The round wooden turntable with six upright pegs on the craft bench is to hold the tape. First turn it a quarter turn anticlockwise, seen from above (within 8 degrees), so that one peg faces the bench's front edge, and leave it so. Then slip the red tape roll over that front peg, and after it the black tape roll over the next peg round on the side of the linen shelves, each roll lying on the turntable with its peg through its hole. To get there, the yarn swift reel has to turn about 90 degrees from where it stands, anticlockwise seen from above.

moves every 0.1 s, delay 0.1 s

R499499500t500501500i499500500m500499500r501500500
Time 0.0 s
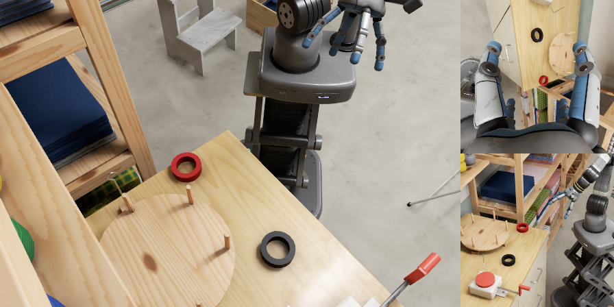C555 R549614389471578444404477517126t500427623i572500623m500572623r428500623e532574479

R496501497499500499500t500512500i488500500m500488500r512500500
R492505492499501497500
R486510485498503494500t500511499i489500499m500489499r511500499
R479515477496504492500t500507499i490500499m500490499r510500499
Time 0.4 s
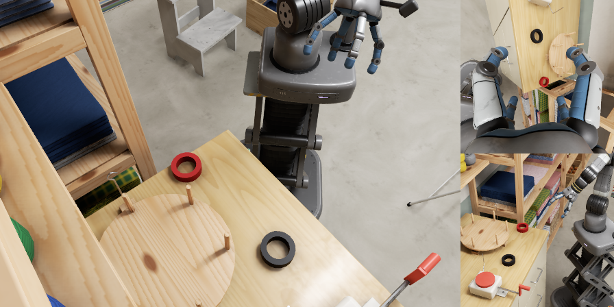C555 R546616385474578443404482519108t500439623i560500624m500560624r440500624e535574479

R473519470495504490500t500506500i489500500m500489500r511500500
R470521466494504489500t500505500i488500500m500488500r512500500
R468522465494505488500t500505500i488500500m500488500r512500500
R467522465494506488500t500507500i495500500m500495500r505500500
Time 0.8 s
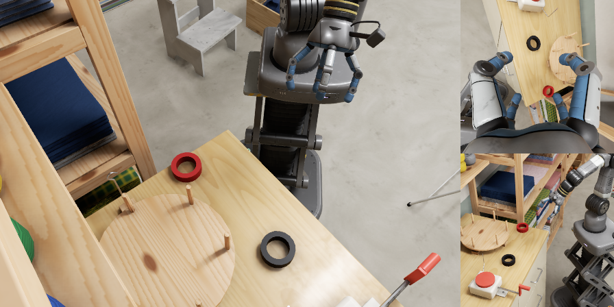C555 R535626371483577439404499527088t500446623i548500623m500548623r452500623e542572472

R467522465493506488500t500508500i495500500m500495500r505500500
R467523465493505488500t500509500
R467523465493505488500t500499500i494500499m500494499r506500499
R468523465493506488500t500502500i491500499m500491499r509500499
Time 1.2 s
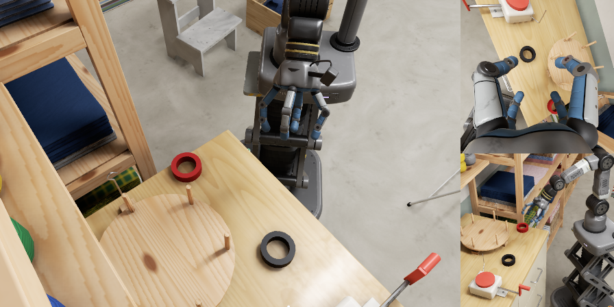C555 R521636355491573433408520533075t500455623i543500623m500543623r457500623e541571455

R469523465494506488500t500502500i498500500m500498500r502500500
R469524465494505488500t500508500i495500500m500495500r505500500
R469524465493505489500t500503500i505500501m500505501r495500501
R471525464493505489500
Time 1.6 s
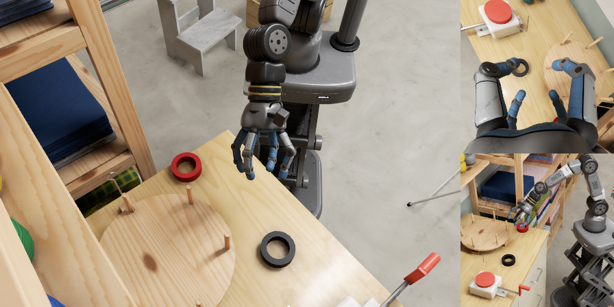C555 R508646339498568427416539538066t500459623i538500623m500538623r462500623e532576436

R475524467494505489500
R479522470494505489500t500499500
R485518476495503492500
R492513484496502494500
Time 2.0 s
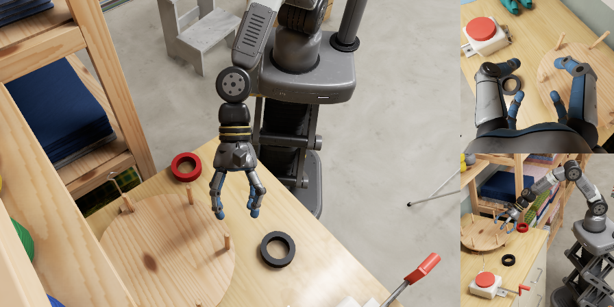C555 R498656326503562422426553540072t500457623i543500623m500543623r457500623e523586422

R498506492
R500502498
R501499500
hold
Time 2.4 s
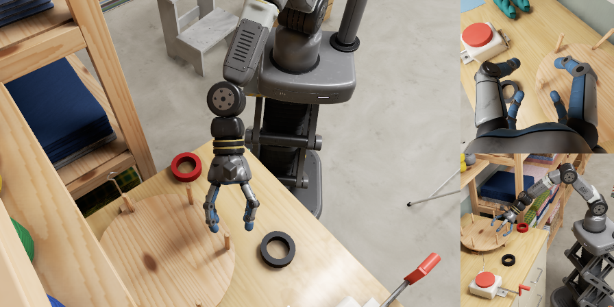C555 R497658324503561421427556540072t500457623i543500623m500543623r457500623e522588420

hold
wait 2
R500497502
hold
hold
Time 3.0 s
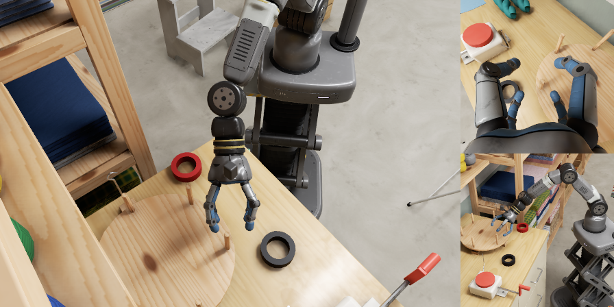C555 R497658324503561421427556540072t500457623i543500623m500543623r457500623e522588420

R500500501t500501500i499500500m500499500r501500500
R498504499t500512500i488500500m500488500r512500500
R497509498
R496515497t500512500i488500500m500487500r512500500
R495519497t500512500i487500500m500487500r513500500
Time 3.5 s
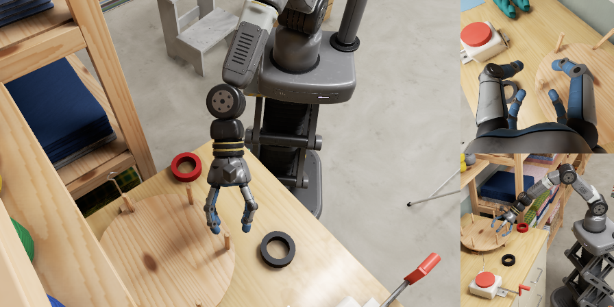C555 R497661323503561421427556540053t500467623i534500624m500534624r466500624e521590418

R496521498t500512500i487500500m500487500r513500500
R497520499t500512500i487500500m500487500r513500500
R499516500t500512499i486500499m500487499r514500499
R500511501t500504498i493500497m500493497r507500497
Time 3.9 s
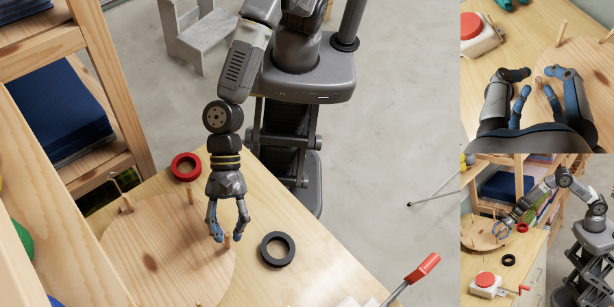C555 R495670321503561421427556540025t500481623i520500624m500520624r480500624e518595414

R500506502t500504500i494500499m500494499r506500499
Rt500502499i496500498m500496498r504500498
Rt500504499i493500498m500494498r506500498
Ri494500498m500495498r504500498
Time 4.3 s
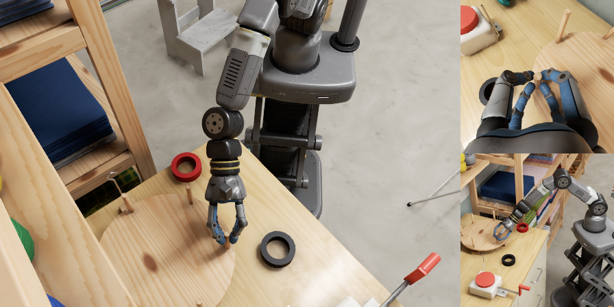C555 R495672321503561421427556540013t500487622i514500623m500514622r487500622e518596414

Rt500501499i496500498m500496498r503500499
R500498505
R499498510
R497498515500501500500i496500498
R495499519500502499500
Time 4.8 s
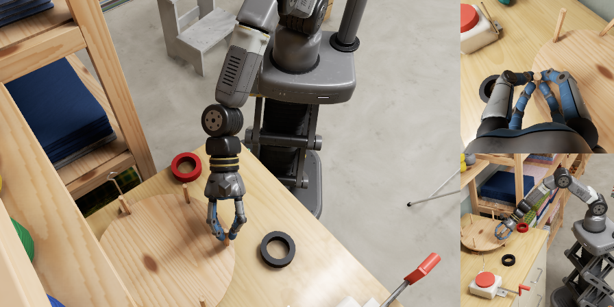C555 R494672325503561421428556540013t500486622i514500623m500513622r487500622e518594415

R492499524500502499500m500497499
R489498527500503500500r502500499
R485498527500503500500
R482499526500504500500
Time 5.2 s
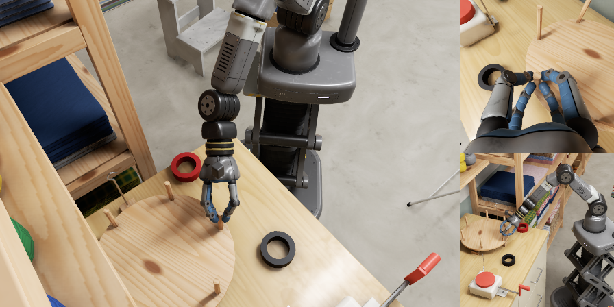C555 R489672335500561420430556543014t500486622i514500623m500514622r488500622e516590421

R479499525500504500500
R476499523501504500500
R474499519501505500500
R473499516500505500500t500503499i495500498
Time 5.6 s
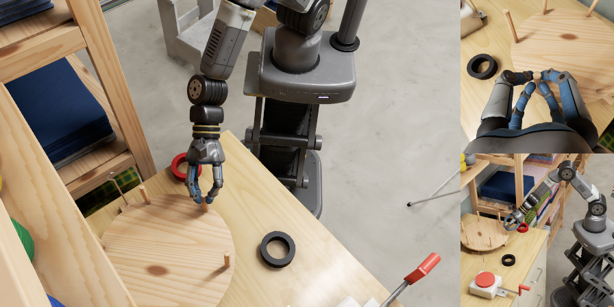C555 R479672345495561421433556548013t500486622i514500622m500512622r488500622e513589425

R471499514500505500500i497499498m500499499
R470499511500505500500r502499499
R471499507500505500500i496499498m500497499r502499499
R473499505501505500500i496499498m500497499r502499499
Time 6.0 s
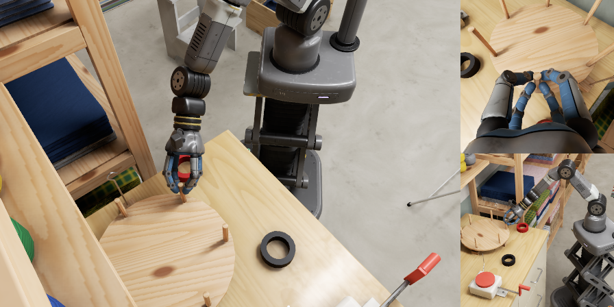C555 R467672350489561422436556553013t500486622i514500622m500513622r487500622e508590428

R477499502501504500500
R481499501500503500500
R486499500499503500500
R491499500
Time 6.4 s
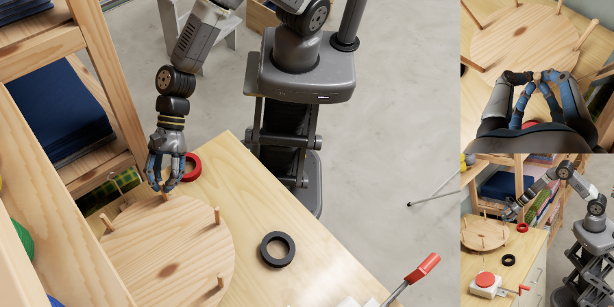C555 R458672350485562423439556556013t500486622i514500622m500513622r488500621e505593427

R495499500500501500500i496499498r501499500
hold
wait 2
R501498501t500501500i498499500m500499500
Rt500500499i499500500m500499500r500500499
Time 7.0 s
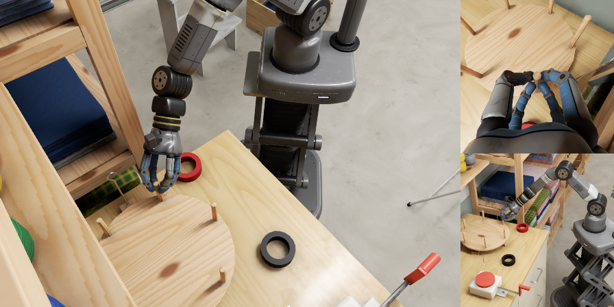C555 R457672350485562423440556557013t500486622i514500623m500513622r488500622e504593427

R500497501t500498500i502500500m500502500r498500500
R500496501t500496500i504500500m500504500r495500500
R500494501t500489501i512500500m500512500r488500501
R500491501t500477500i523500500m500524500r477500501
R501485503500501500500t500469501i532500501m500533501r467500502
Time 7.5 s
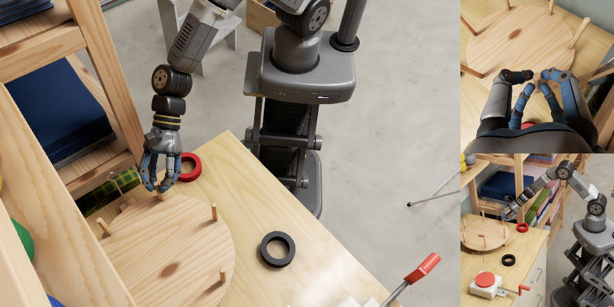C555 R457671350485562423440556557027t500479623i521500623m500519622r481500622e505592428

R503481508t500463500i538500500m500539501r461500501
R509486521501503500500t500463500i538500500m500537501r462500501
R514494533501505500500t500474499i528500499m500528499r471500499
R517502540501506500500
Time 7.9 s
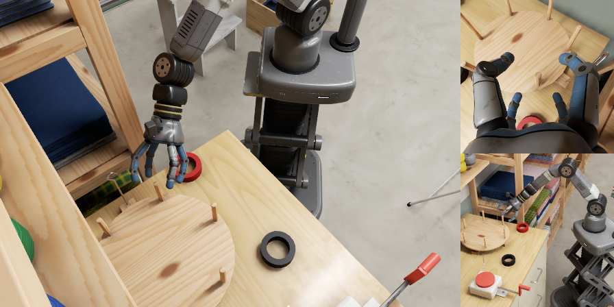C555 R459665356482563424442555559114t500435624i563500625m500562625r438500625e510585434

R518508541501507500500i505500499
R516512536502506499500
R513514529502505499500
R508513519501503500500
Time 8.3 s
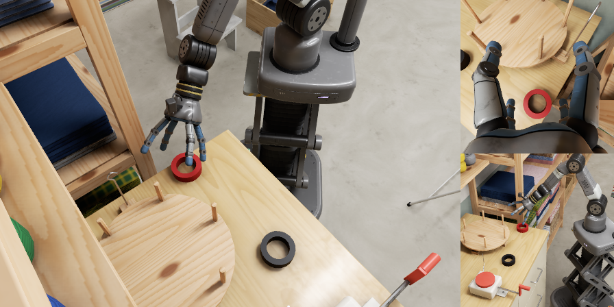C555 R466669372475564427448555566126t500427623i572500623m500572623r427500623e515580440

R504510511501502500500
R502505505
hold
hold
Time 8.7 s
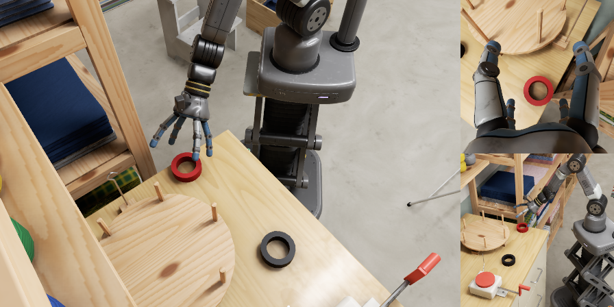C555 R468673376473565429450554568126t500427623i572500623m500572623r427500623e514581440

hold
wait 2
R500500500
hold
hold
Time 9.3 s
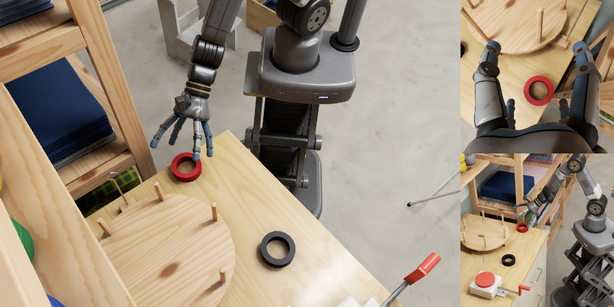C555 R468673376473565429450554568126t500427623i572500623m500572623r427500623e514581440

hold
R498504499499500500500
R497509496
R496514494
R496517493
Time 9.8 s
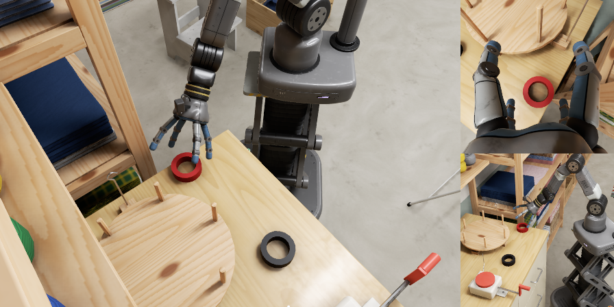C555 R467676375473564428450554567126t500427623i572500623m500572623r427500623e511583437

R496517493
R497514495
R498509496
R499506497
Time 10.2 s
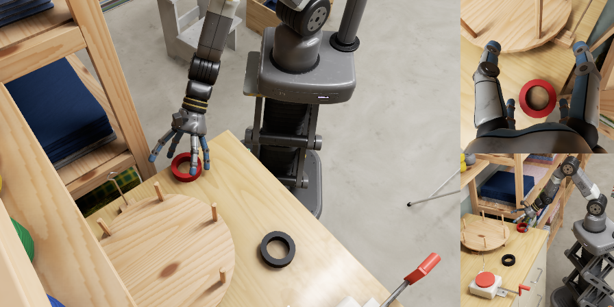C555 R465683372473564428450554567126t500427623i572500623m500572623r427500623e507588433

R500503499
hold
hold
hold
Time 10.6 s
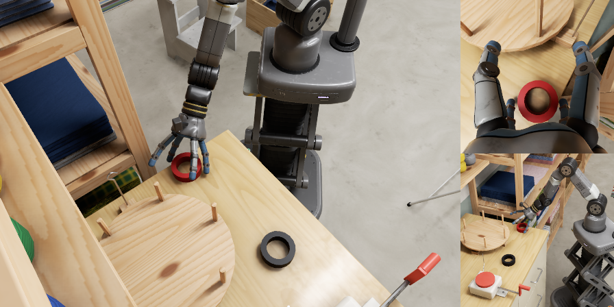C555 R465685371473564428450554567126t500427623i572500623m500572623r427500623e506589432

hold
Rt500505500i494500500m500494500r506500500
R500500502t500513500i488500500m500488500r512500500
R500501503i489500500
Rt500510500i490500499m500490499r510500499
R500500501t500507500i497500500m500502500r498500500
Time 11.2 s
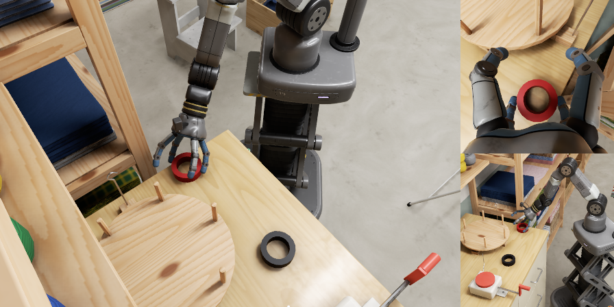C555 R465685372473564428450554567108t500440623i560500623m500562623r438500623e506589432

Rt500505500i496500500
R500499501t500497501m500495501r505500501
Rt500497501i491500501m500487501r513500501
Rt500498501i491500501m500486501r514500501
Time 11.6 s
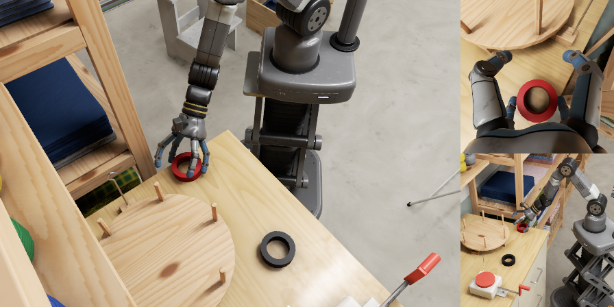C555 R465685372473564428450554567107t500441624i556500624m500561624r439500624e506589432

Rt500501500i493500500
hold
R500496501
R500490500
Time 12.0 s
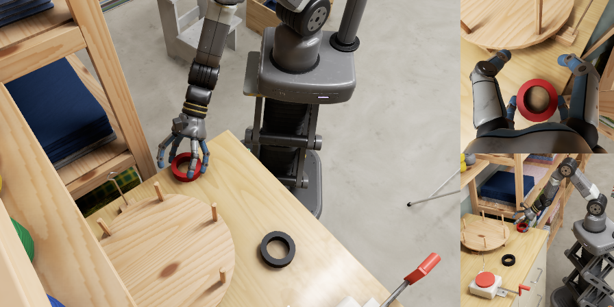C555 R465685372473564428450554567105t500442624i549500624m500560623r439500623e506589432

R501483498500498500500
R504474492500496500500
R507467485500495500500
R510465478500494500500
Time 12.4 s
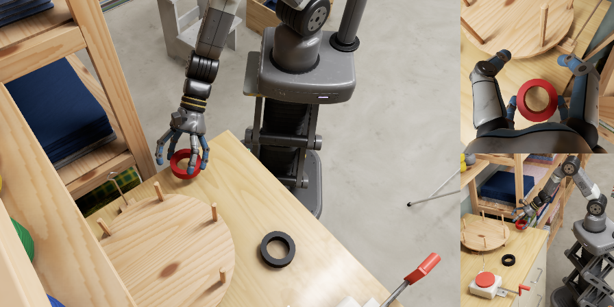C555 R467675368477564427446554565105t500442624i548500624m500560623r439500623e511584435

R513464472500494500500
R514467469500494500500
R515468467499493500500
R516470466499493500500
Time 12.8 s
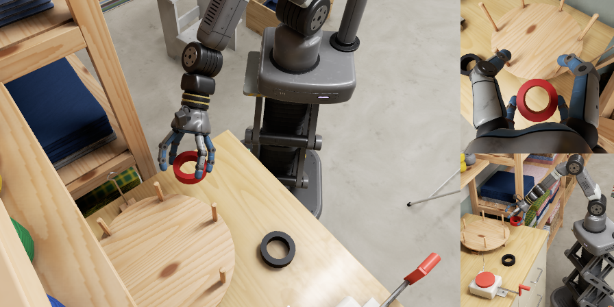C555 R473661354484564425440554559105t500442624i548500624m500560623r439500623e518581435

R517473465500493500500
R517476463500493500500
R517480463499493499500
R516486467499494499500
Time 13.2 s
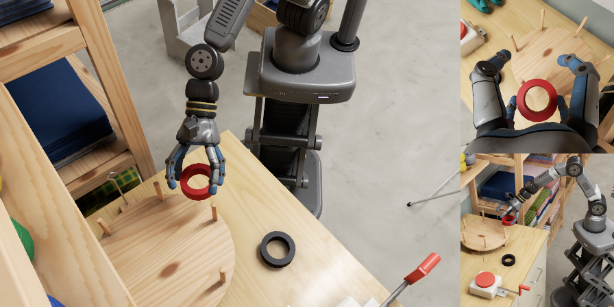C555 R481651338492564424434554552105t500442624i548500624m500560623r439500623e520582430

R513492473500496500500
R509497481500497500500
R505500489
R502500497499499500500
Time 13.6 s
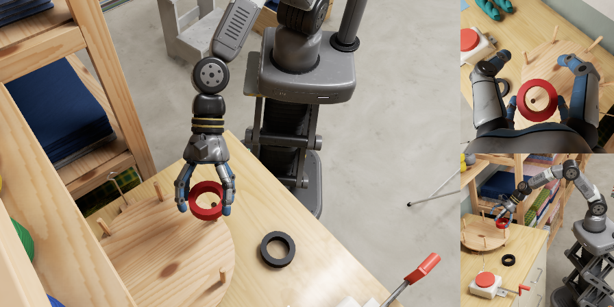C555 R485649328496565424432554549105t500442624i548500624m500560623r439500623e520585425

hold
R500499502
hold
hold
hold
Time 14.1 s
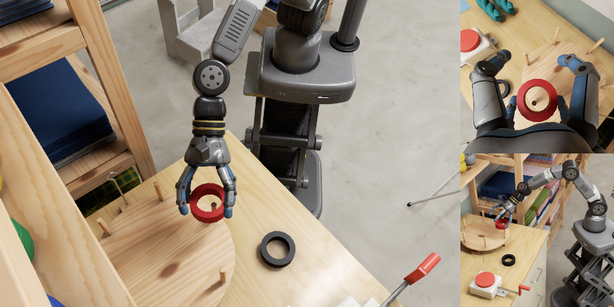C555 R486649328496564423432554549105t500442624i548500624m500560623r439500623e520585425

R500506502
R500514503
R500522504
R501529504
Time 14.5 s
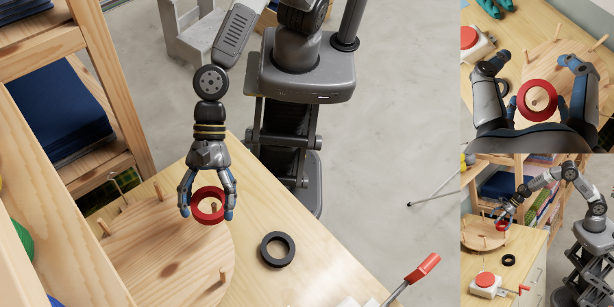C555 R486656329496564423432554549105t500442624i548500624m500560623r439500623e519587423

R501531503
R500531502
R500524502
R500517502
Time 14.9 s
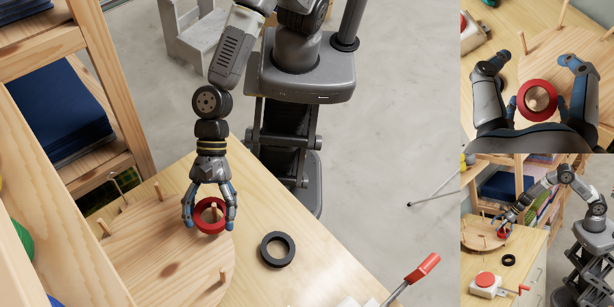C555 R486668329496564423432555549105t500442624i548500624m500560623r439500623e517591419

R500511502
R500507501
R500503501
hold
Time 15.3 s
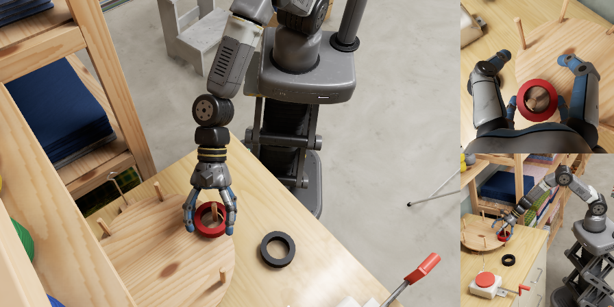C555 R486672329496564423432555549105t500442624i548500624m500560623r439500623e516593417

R500499501501500500500
R500499501
hold
hold
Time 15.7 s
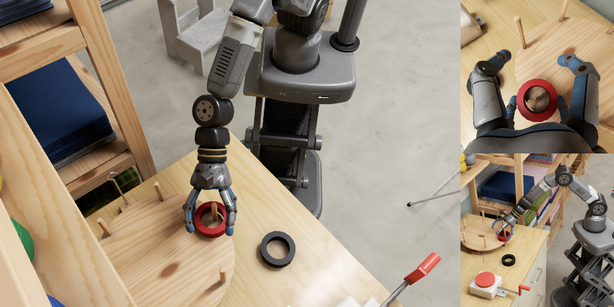C555 R486672329496564424432554549105t500442624i548500624m500560623r439500623e516593417

hold
hold
R500499502
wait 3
R500498501
Rt500498500i503500501m500493501r507500501
R500497501t500492500i513500501m500502501r498500501
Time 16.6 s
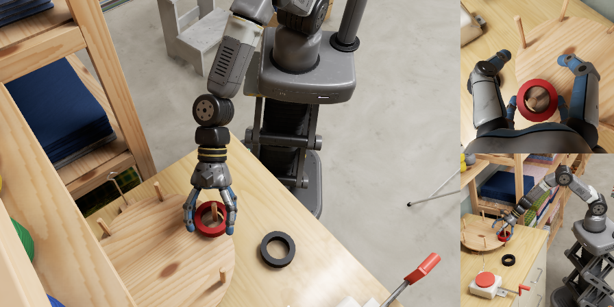C555 R486672329496564424432554549105t500441624i549500624m500560623r439500623e516593418

R500496501t500490500i522500500m500510500r490500500
R500493502t500489500i520500499m500512500r489500500
R500489504t500492499i513500498m500510499r490500499
R500480505499498500500t500496499m500504500r496500500
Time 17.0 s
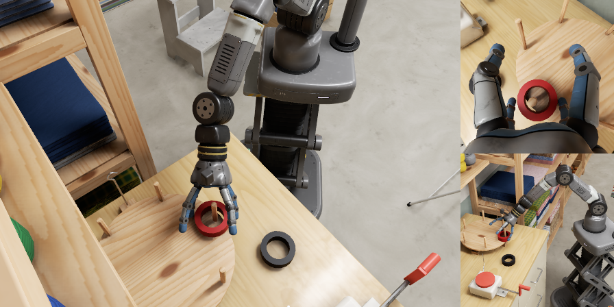C555 R486670330496564424432554549126t500429624i571500624m500573623r428500623e517592419

R502471504499496500500
R507462501499495500500m500499500r501500500
R515457498499493499500
R528465494499491499500
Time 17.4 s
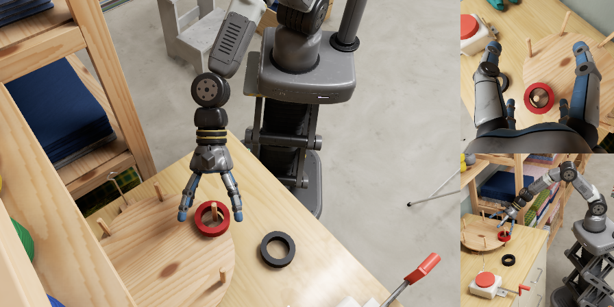C555 R490655330502563423428555543126t500427623i572500623m500572623r428500623e520586424

R540480491499491500500
R546499490499491500500
R546515490499491500500
R542526491498491499500
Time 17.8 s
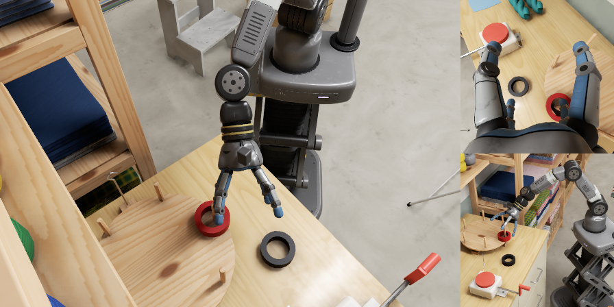C555 R509653326513562423423555532126t500427623i572500623m500572623r427500623e526584423

R537532493498491499500
R529534495499492500500
R521534497499493500500
R512527499499495499500
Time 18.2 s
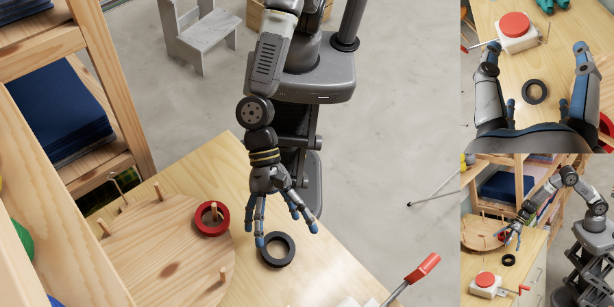C555 R522668322522561424420556522126t500427623i572500623m500572623r427500623e527590415

R505517500499497500500
R501508501500498500500
hold
hold
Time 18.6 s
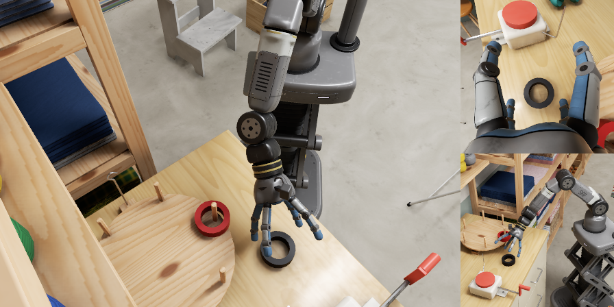C555 R524673322525560424420557519126t500427623i572500623m500572623r427500623e526593413

hold
R500504500
R500509498
R501514495
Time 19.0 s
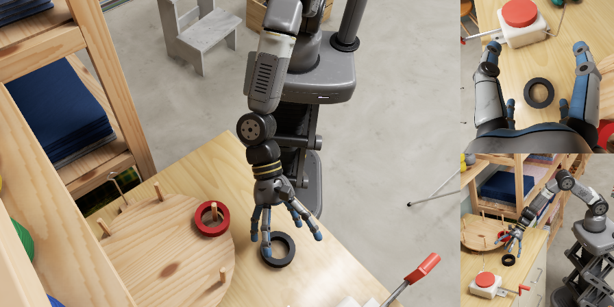C555 R524675322525561424420557519126t500427623i572500623m500572623r427500623e526595411

R501517493
R501516494
R501512496
R501509497
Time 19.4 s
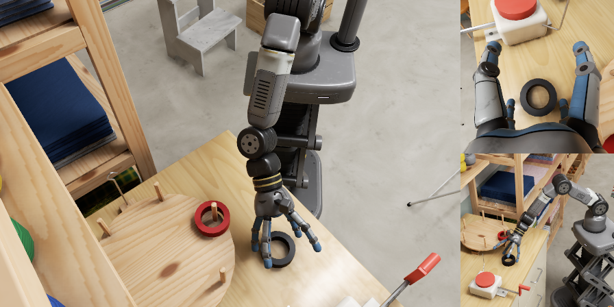C555 R524682319525561424420557519126t500427623i572500623m500572623r427500623e525600407

R501506498
hold
R500500500
hold
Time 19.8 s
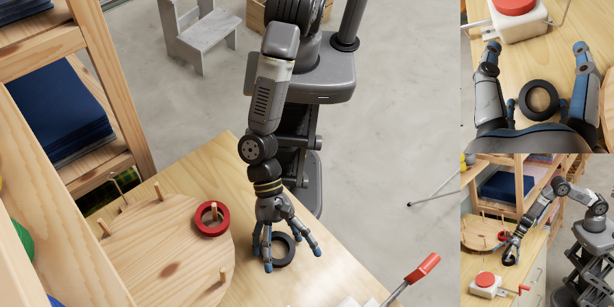C555 R525684317525560424420557519126t500427623i572500623m500572623r427500623e525602406

hold
Rt500505500i494500500m500494500r506500500
R499500501t500512500i488500500m500488500r512500500
Rt500512500i488500500m500488500r512500500
R498500501t500510500i489500500m500489500r511500500
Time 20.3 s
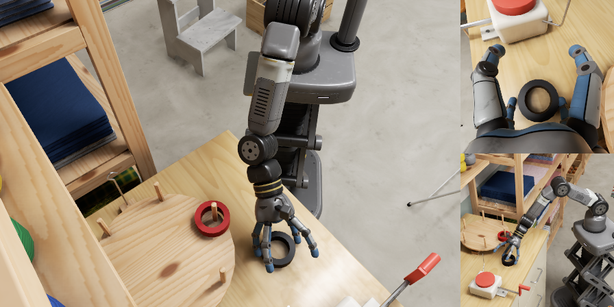C555 R525685317525561424420557519111t500438623i562500624m500563623r437500623e525602406

Rt500506500i496500500m500501500r499500500
Rt500505500i496500500
Rt500497500i498500500m500496500r504500500
Rt500496501i493500501m500489501r511500501
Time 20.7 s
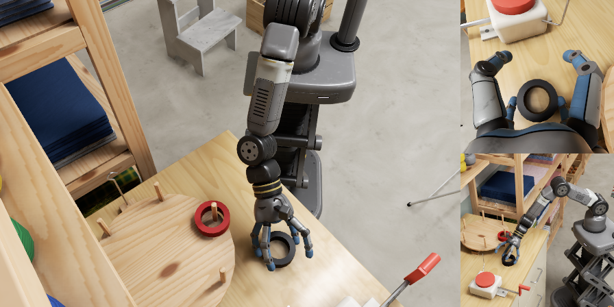C555 R524685317525560424420557519106t500444624i557500624m500563623r437500623e525602406

Rt500497501m500489501r511500501
hold
Ri497500500
R500495501
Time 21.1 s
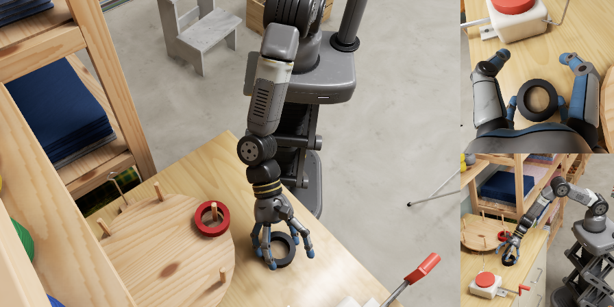C555 R524685317525560424420557519107t500440625i551500624m500561623r439500623e525602406

R500488501500501500500
R498478502500503500500
R496467502500506500500
R491459504500508501500
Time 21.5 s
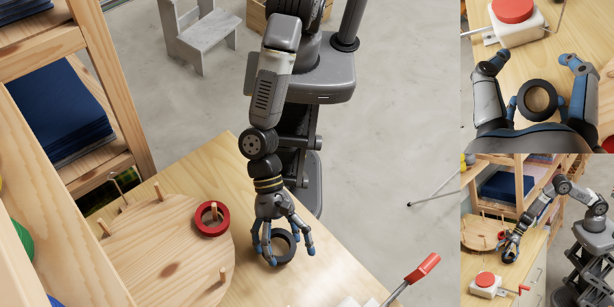C555 R523676318521561423421556523107t500440625i550500624m500561623r439500623e527597409

R483454507500509501500
R475456510500509500500
R467461512499509500500
R461468513500510500500
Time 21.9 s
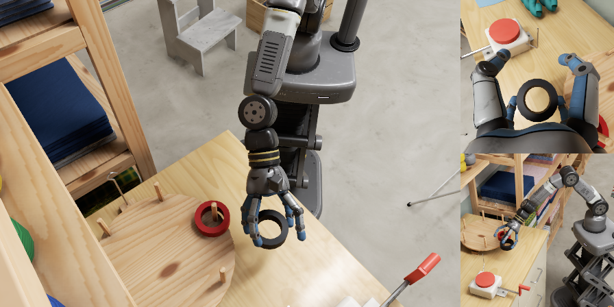C555 R513658321510560421424556533107t500440625i550500624m500561623r439500623e527587419

R457474515500510500500
R455480516500510500500
R453484517500510500500
R452488517500510500500
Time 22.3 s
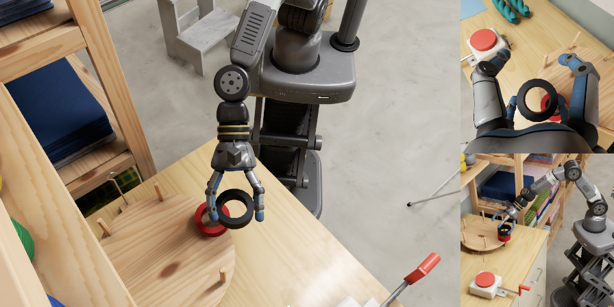C555 R493649328498561421430556544107t500440625i550500624m500561623r439500623e523584426

R452492518500510500500
R452496518500509500500
R452499518500510500500
R454501517500510501500
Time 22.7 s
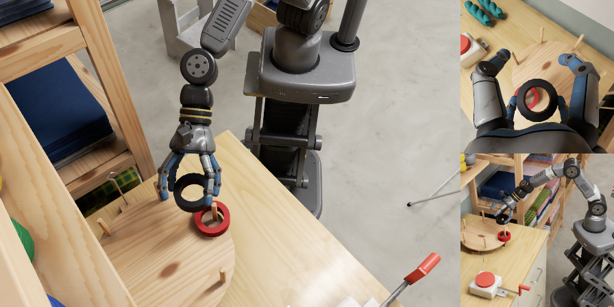C555 R472648336487561422438556554107t500440625i550500624m500561623r439500623e517584428

R459502516500508501500
R466503513500507500500
R476503509500505500500
R487501506500503501500
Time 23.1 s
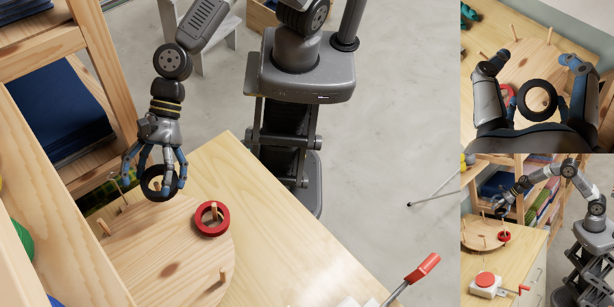C555 R457649341479561423443556560107t500440625i550500624m500561623r439500623e512587429

R495500504
hold
hold
hold
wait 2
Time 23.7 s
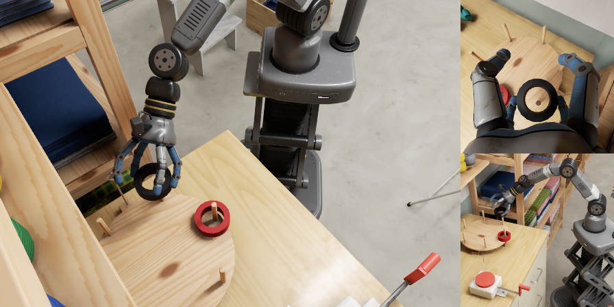C555 R455650341478561424443556561107t500440625i550500624m500561623r439500623e511587429

hold
R501505501
R501513501
R501522501
R500528501
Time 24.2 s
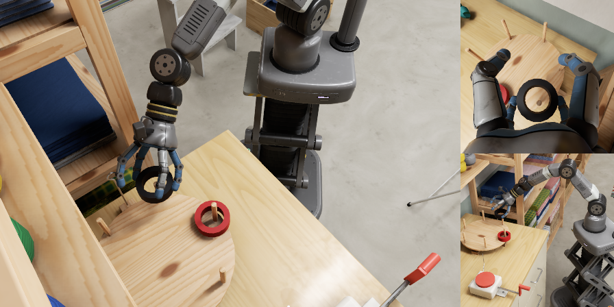C555 R456655341478561424443556561107t500440625i550500624m500561623r439500623e510589427

R500531501
R500530502
R501524502
R501517502
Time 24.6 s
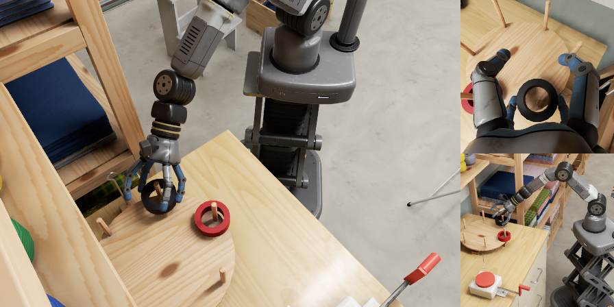C555 R455669341477561424443556561107t500440625i550500624m500561623r439500623e507594424

R501510501
R500506501500500499500
R500502501
hold
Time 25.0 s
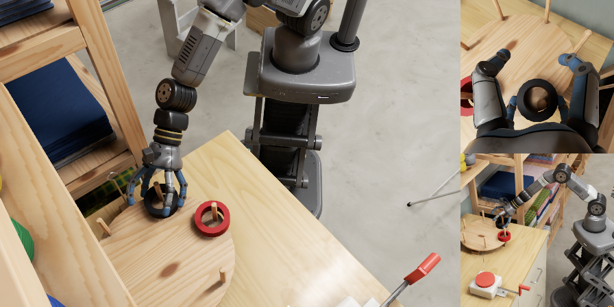C555 R455672341478561424444556561107t500440625i550500624m500561623r439500623e505596423

Rr509500501
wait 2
Rt500499500i501500500
Rt500496500i507500501m500498502r502500502
R500498501t500490499i517500500m500507501r493500501
R500497501t500490499i521500499m500511500r488500500
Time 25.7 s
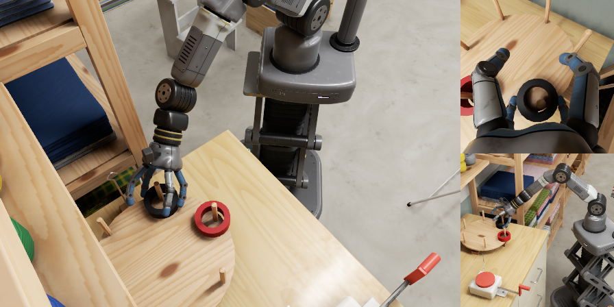C555 R456672341478561424444556561113t500436624i557500625m500563624r438500624e506596423

R501494503t500491499i516500498m500511499r488500499
R501489505m500506499r494500499
R502483509
R504476513
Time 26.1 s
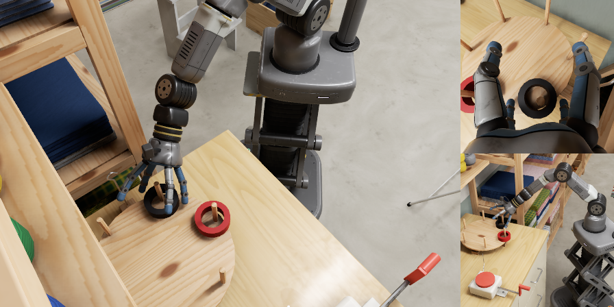C555 R456668343478561424444556561126t500427623i572500623m500573623r427500623e507593425

R506469520
R507464526
R507465527
R506469524
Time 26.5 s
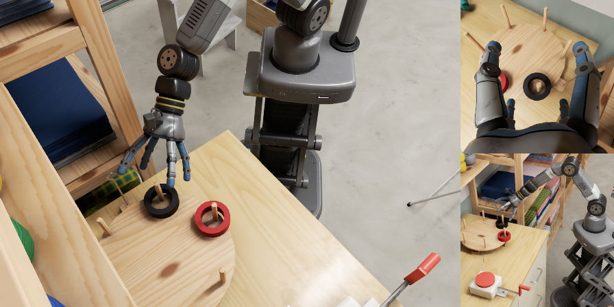C555 R459654353478561424444556561126t500427623i572500623m500573623r427500623e514583435

R504477517500500500500
R503485511
R501493506
R500497502
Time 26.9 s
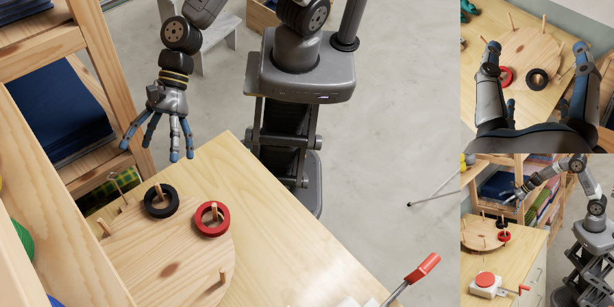C555 R461647358478561424444556561126t500427623i572500623m500573623r427500623e518579440

hold
hold
hold
hold
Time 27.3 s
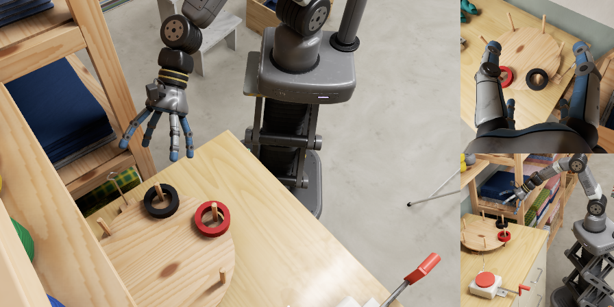C555 R461647358478561424444556561126t500427623i572500623m500573623r427500623e518579440

hold
hold
hold
hold
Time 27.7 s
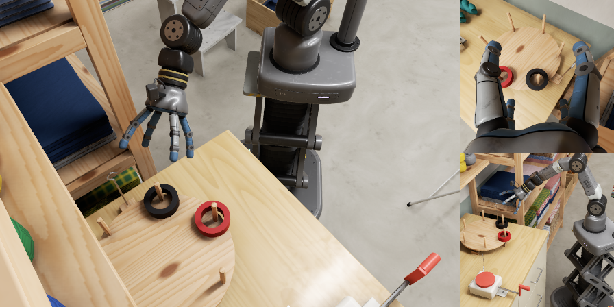C555 R461647358478561424444556561126t500427623i572500623m500573623r427500623e518579439

done
